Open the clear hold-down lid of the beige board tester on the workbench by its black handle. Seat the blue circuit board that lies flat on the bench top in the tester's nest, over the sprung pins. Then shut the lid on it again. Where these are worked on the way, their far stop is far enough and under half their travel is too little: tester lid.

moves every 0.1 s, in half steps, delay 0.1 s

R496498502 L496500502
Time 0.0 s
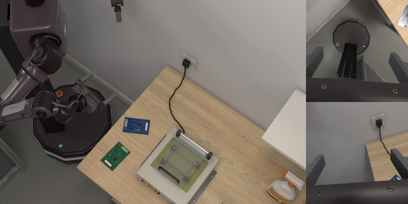C564 R457856434555541572573519434110e352865402 L469835511500600500513500401110e415775566

R501502498500502500500
R509506491499508502494
R520516480499516504500 L498498503
R532528466498524506484
R542536456497530508500
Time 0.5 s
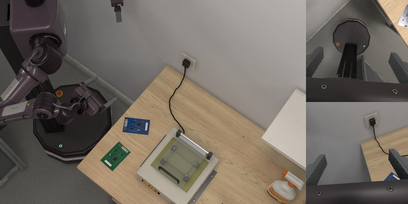C564 R460859431560543567566520428097e352865403 L469835511500600500513500401110e415775566

R546538450499534509487
R549540446497536510500e513500489
R549542446496536509487
R549542446496536509500
R547542445497536510488
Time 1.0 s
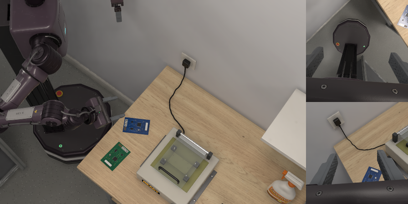C564 R474871416574551544538523410066e354864401 L469835511500600500513500401110e415775566

R547540445499536509500
R547540445497538508491e527494480
R544540446496538509500e531496478
R544540446496536509500e536490474
R544542446496536509500e542488473
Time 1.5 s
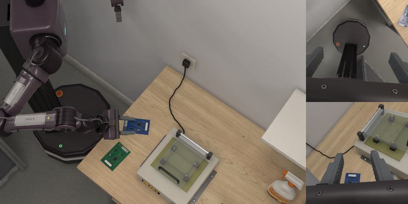C564 R488883400579558517503523403045e360861395 L469835511500600500513500401110e415775566

R544542446497538510500
R544540446499538509500
R543540444496536509500
R542538446496536509500
R543540447496536509500e573482474
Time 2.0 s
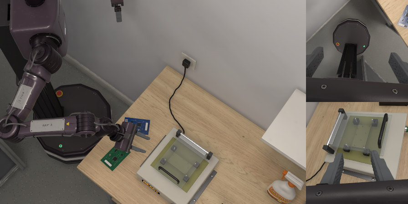C564 R501895384574566488468520407045e373856388 L469835511500600500513500401110e415775566

R539538449497536508500
R537534453497532508500
R529526464498526506500
R518514479499518504500
R505506489
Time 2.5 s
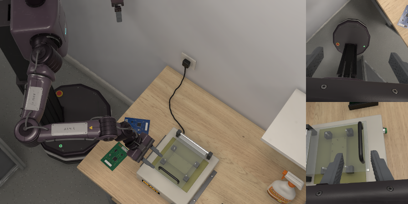C564 R511905371563571467441515420045e391851383 L469835511500600500513500401110e415775566

hold
hold
hold
hold
hold
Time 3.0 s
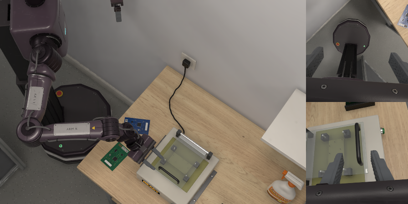C564 R511905370562571466440514421045e394850382 L469835511500600500513500401110e415775566

hold
R496496505
hold
R498496503500502500500
R498498503
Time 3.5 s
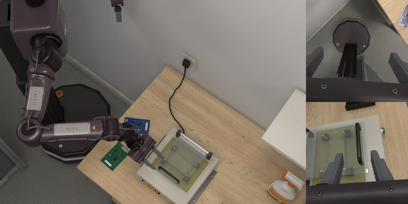C564 R511905371561571466440514421045e394850382 L469835511500600500513500401110e415775566

hold
R499500502500500500497
R501504498
R506514495498500499490
R517528490
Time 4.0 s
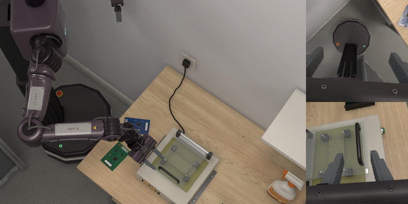C564 R512906370561571465439514422037e395850382 L469835511500600500513500401110e415775566

R525538486500500500495
R529542484
R529542484500498500497
R523534485
R518524489
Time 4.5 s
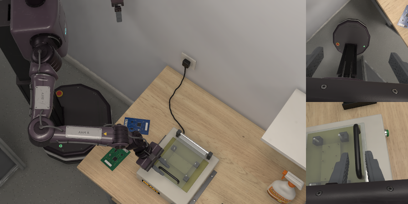C564 R520918365561571466440514421027e403847382 L469835511500600500513500401110e415775566

R512514494
R505506496
R500502500
L496500502
hold
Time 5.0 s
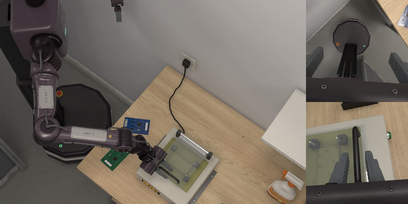C564 R523921364561571466440514421027e408846382 L469835511500600500513500401110e415775566

R496498502500500500473
hold
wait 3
R499496502
hold
hold
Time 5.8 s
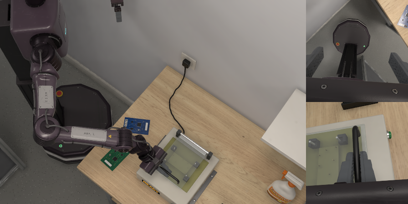C564 R523921364561571466440514421010e408846382 L469835511500600500513500401110e415775566

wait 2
R499484504
R503466510497500500500
R510440520
R519418528498500499500
R528410540498500499500
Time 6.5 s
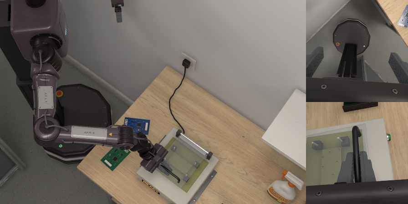C564 R524916365560572465440512421010e408846382 L469835510500600500513500401110e415775566

R535412550498500499500
R541418559497500498500
R546426566497502498500
R552438572497502500500e573466526
R557446578e579458530
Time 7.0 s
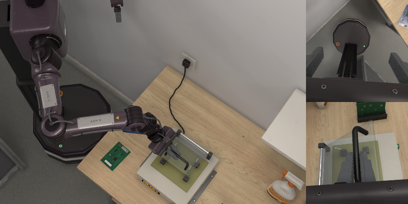C564 R532894376559572463439509421010e419842384 L469835511500600500513500401110e415775567

R561458583498500499500e580464536
R561472583497500500500e580470543
R559486582497502500500 L500500500
R556496580497502500500
R552506575499502502500
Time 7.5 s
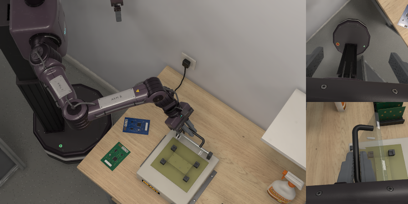C564 R548882397558572461440506420010e440833395 L469835511500600500513500401110e415775566

R546512566499502502500 L497498500
R536514553
R526512539498502499500
R516508526
R507504515500502497512
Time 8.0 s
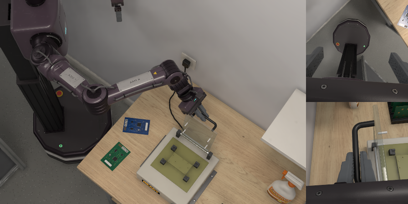C564 R560884412556572460440503420010e454830407 L469835511500600500513500401110e415775566

hold
hold
hold
hold
hold
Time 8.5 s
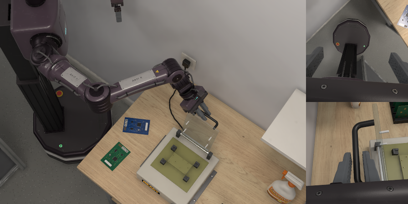C564 R561885414557572460440503420022e455830409 L469835511500600500513500401110e415775566

hold
hold
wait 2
R496496502
hold
hold
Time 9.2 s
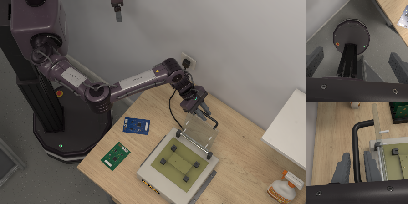C564 R561885414557572459439503421022e455830409 L469835511500600500513500401110e415775566

hold
R491490506
R482480511
R470466520
R460454528
R451448536e490470500
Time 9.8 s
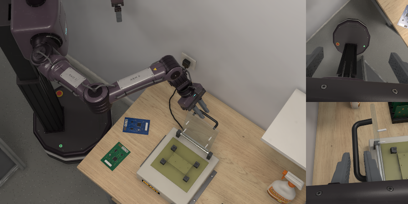C564 R558881416557571460439504421022e454829407 L469835511500600500513500401110e415775566

R443452541499496502512e484460498
R436478545500490503500e475464490
R428508544500488503531e469472482
R426536538499484504500e466482478
R426554530501482506540e467504471
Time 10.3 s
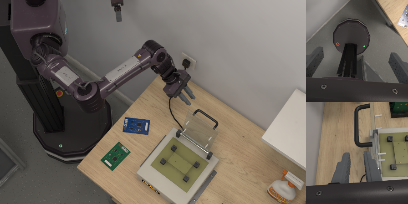C564 R543874427559572463444503417027e447820404 L469835511500600500513500401110e415775566

R429568523501484506529e469526465
R433574513500484503530e469536465
R439576510500484503500
R439578505500484503513
R442580502500486503500
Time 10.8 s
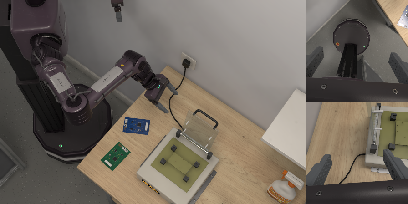C564 R524892432562574473458501409086e437827394 L469835511500600500513500401110e415775566

R443580501500486503503
R444580502500486503500e450556471 L496500502
R444580499500486503500e441552472
R444580499500486503500e435544477
R444578502500486503500
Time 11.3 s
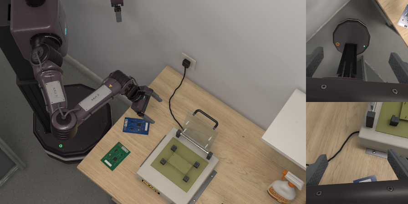C564 R510913432563575481470501405100e423841386 L469835511500600500513500401110e415775566

R442578502500486503500
R441576507502486501500
R443568508500486500500
R449556510500486500500e484498495
R463540510502490501500
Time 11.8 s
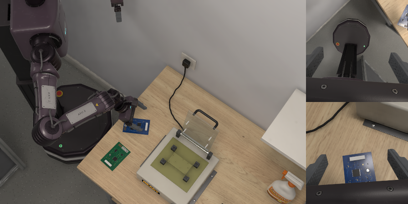C564 R495936432563577489482500402100e408847382 L469835511500600500513500401110e415775566

R474528508502492501500
R488510503500496500500
hold
R496498502
hold
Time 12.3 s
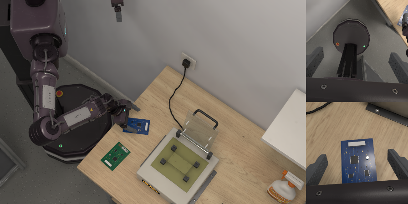C564 R488943433563578493489500401100e407846382 L469835511500600500513500401110e415775566

R498500503500500500497
R498510503
R499524502500500500492
R499540502
R499552502500500500493
R498550503
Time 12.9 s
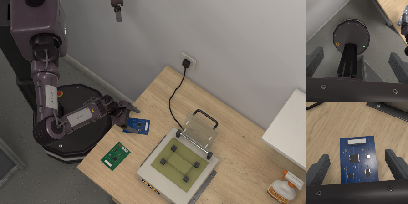C564 R488949434562578493489500401092e412848383 L469835511500600500513500401110e415775566

R498538503
R499522502
R497510500e509508504
R496504502e500510503
hold
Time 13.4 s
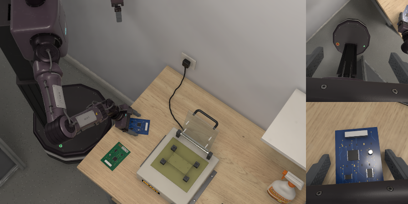C564 R488958434563578493489500401091e419851385 L469835511500600500513500401110e415775566

hold
hold
R496502502500500500460
R496502502500500500460
R496502502500500500460
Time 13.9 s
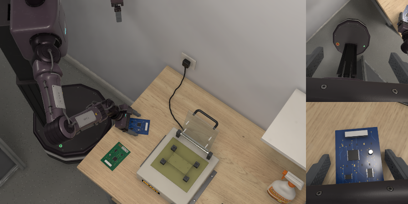C564 R488958434563577493489500401091e419852385 L469835511500600500513500401110e415775566

hold
hold
R497502498500500503460
R497502498499500502490
R497502498500500500490
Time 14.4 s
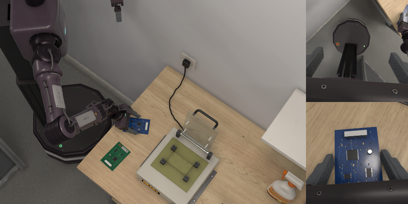C564 R488958434563577493489500401078e419852385 L469835511500600500513500401110e415775566

R496502499500500500490
hold
hold
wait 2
R496496502
R497486500
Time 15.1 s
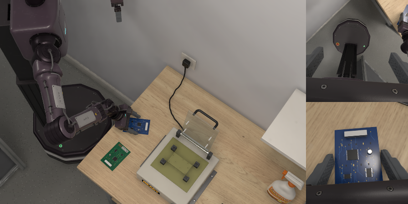C564 R488958434563577493489500401078e419852385 L469835511500600500513500401110e415775566

R504464495500504500500
R509444487500506500500
R519428474500510500500
R528418461500516500500
R539420449500518500500
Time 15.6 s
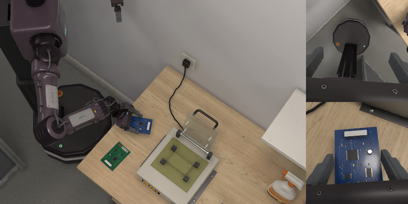C564 R492945429562578489483500401078e411847383 L469835511500600500513500401110e415775566

R545428441500518500500
R551440433499520502500
R553448430499520502500
R557456428498518499500
R560466427498518499500
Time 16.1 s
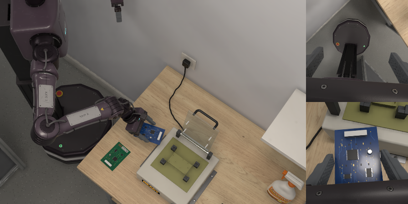C564 R506928411559578478465500406078e407845382 L469835511500600500513500401110e415775566

R563476427500520500500
R567486428500520500500
R570496427498520499500
R570504430498518499500
R568510440498518499500e571504522
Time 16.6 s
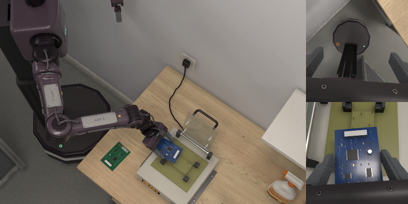C564 R525924390554578468448500414078e419846384 L469835511500600500513500401110e415775566

R560514452498516499500e569502528
R545508466498512499500
R524508480498506499500
R507502493
R498498499500502500500
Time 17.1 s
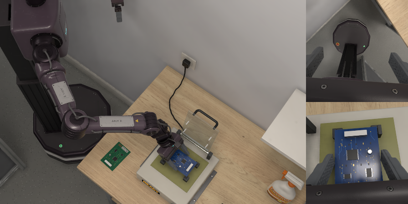C564 R538928379550578462439500421078e433847390 L469835511500600500513500401110e415775567

hold
hold
hold
hold
hold
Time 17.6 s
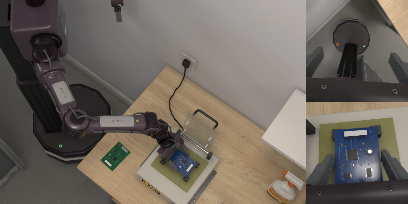C564 R538928379550578461439500421078e433847390 L469835511500600500513500401110e415775566

R498498503
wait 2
R497498500
hold
R496500502
R496504502500498500500
R496510499
R496514499498498499500
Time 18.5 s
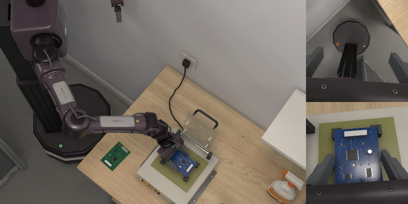C564 R538929379550578462439500421078e434847390 L469835511500600500513500401110e415775566

R497514500
R496510502
R498504503
hold
hold
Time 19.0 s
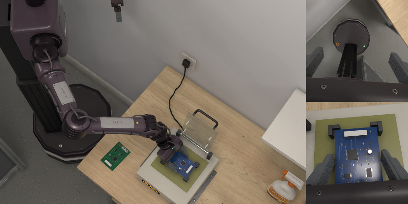C564 R538932379551577462440500420078e434848390 L469835511500600500513500401110e415775566

hold
R496500502502498501516
hold
R497498500500500500500
hold
hold
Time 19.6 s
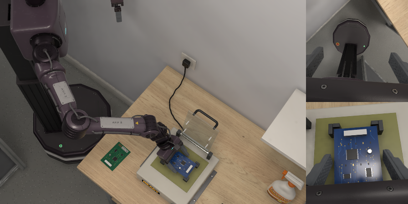C564 R538933379550578463440500420092e434848390 L469835511500600500513500401110e415775566

hold
hold
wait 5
R496488502
R495478504
R491462506
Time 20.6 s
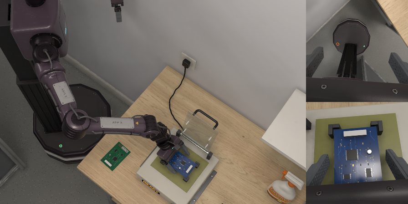C564 R538932379550578462440500420094e433848390 L469835511500600500513500401110e415775566

R487446508498500499490
R486426509
R485412514500502497473
R489406522
R494404525500500497460
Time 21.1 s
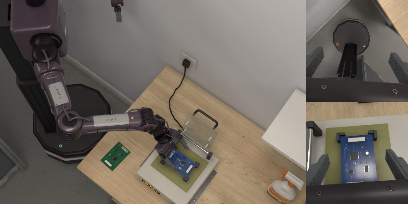C564 R535916381552577462440500420094e428845387 L469835511500600500513500401110e415775566

R500404530500500497469
R501406536500502497467
R506408544
R514412549498500499488e539474521
R519418556497500498500e550470526
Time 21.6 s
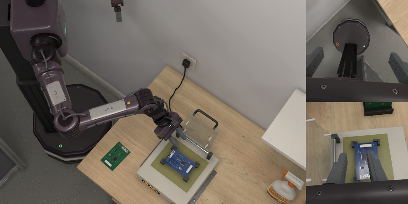C564 R535890389553575461440502420033e430841388 L469835511500600500513500401110e415775566

R521424562498502496500e549472531
R526438570e553462539
R531450577500500497500e552444545
R535468582498500496500e550442551
R538488577e549450555
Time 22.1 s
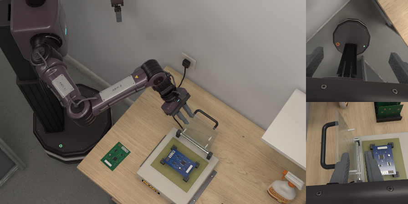C564 R543872407555573461440503420025e443830397 L469835511500600500513500401110e415775566

R540514554500502497500e541466549
R542532528
R540544499
R536548481
R529542477
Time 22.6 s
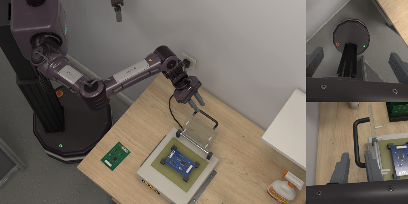C564 R555876418556572459439503421025e453824408 L469835511500600500513500401110e415775566

R522530484
R513518492
R507510497
hold
hold
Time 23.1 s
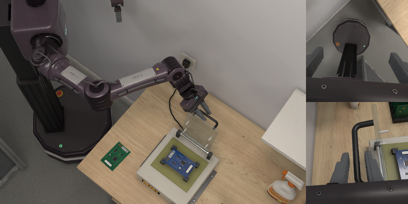C564 R561885414556572460439503421025e455827410 L469835511500600500513500401110e415775566

hold
R497498500498500499475
hold
hold
hold
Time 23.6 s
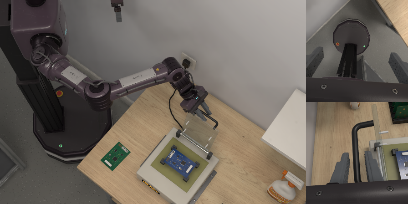C564 R562885414557572459439503421021e455827410 L469835511500600500513500401110e415775566

hold
hold
hold
hold
R487494491
R476490478
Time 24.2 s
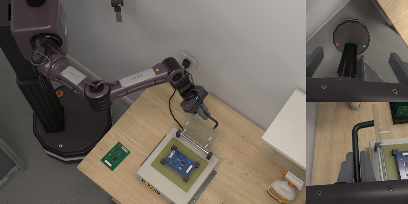C564 R562885414557572460440503420010e455828409 L469835511500600500513500401110e415775566

R458488452
R442488433
R433496419498502503500
R431506418
R434518420
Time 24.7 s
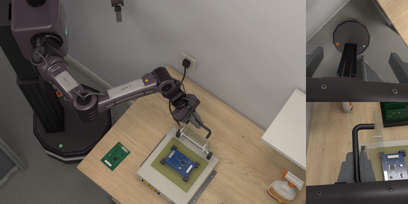C564 R554882403558571460440504420010e443830397 L469835511500600500513500401110e415775566

R438528425498502506500
R440538429
R443548432
R445558436498502503500
R450566439
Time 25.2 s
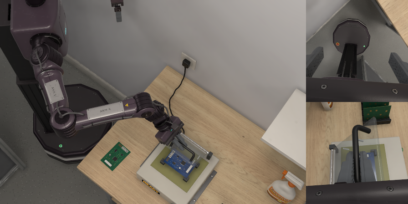C564 R536891380557571460440503420010e424839386 L469835511500600500513500401110e415775566

R456572448498502503500
R463576456
R469576465
R476570472
R481558482
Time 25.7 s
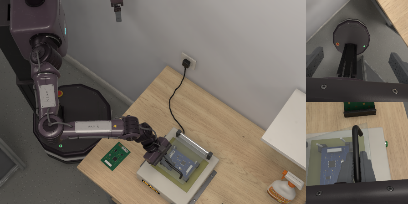C564 R525911366556571458439501421010e412845383 L469835511500600500513500401110e415775566

R488542489
R490526493
R494512495
R494506498
hold
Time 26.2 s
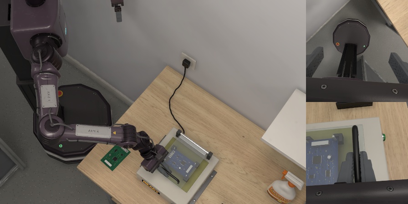C564 R523922363556572458439501421010e412846383 L469835511500600500513500401110e415775566

hold
R496500499496500502520
hold
R496500499499500502500
hold
R499496502
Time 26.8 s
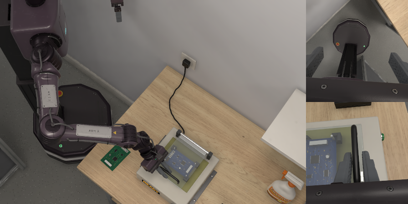C564 R522923363555572457439500421024e412846383 L469835511500600500513500401110e415775566

hold
R498494506500500500504
R491488509
R485478511498500499511
R473462520
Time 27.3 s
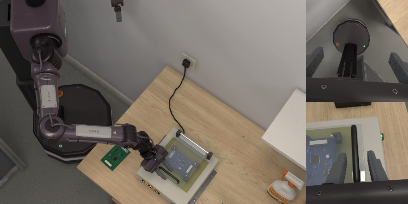C564 R522922363555572458439500421034e412846383 L469835511500600500513500401110e415775566

R463448527501500498511
R458444531
R460446531500500500504e467514498
R471458523e480512500
R482476514e495506504
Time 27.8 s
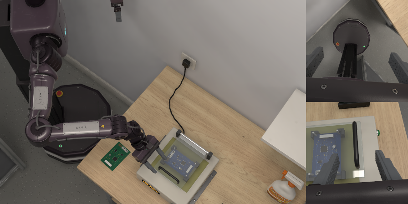C564 R513909370556571458439500421060e401849382 L469835511500600500513500401110e415775566

R491488509
hold
hold
hold
hold
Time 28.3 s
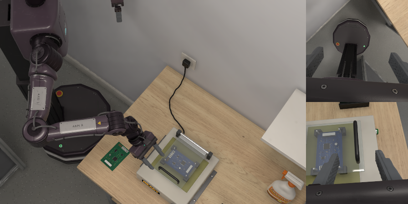C564 R511906372555572457439500421060e399850382 L469835511500600500513500401110e415775566

hold
hold
hold
hold
hold
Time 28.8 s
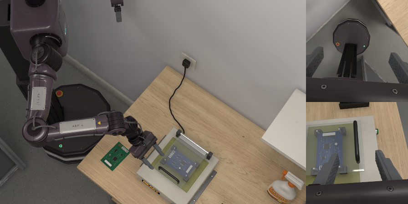C564 R511906372555572457439500421060e399850382 L469835511500600500513500401110e415775566

hold
hold
hold
hold
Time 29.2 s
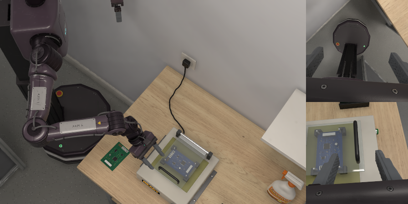C564 R511906372555572458439500421060e399850382 L469835511500600500513500401110e415775566

hold
hold
hold
hold
hold
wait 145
done
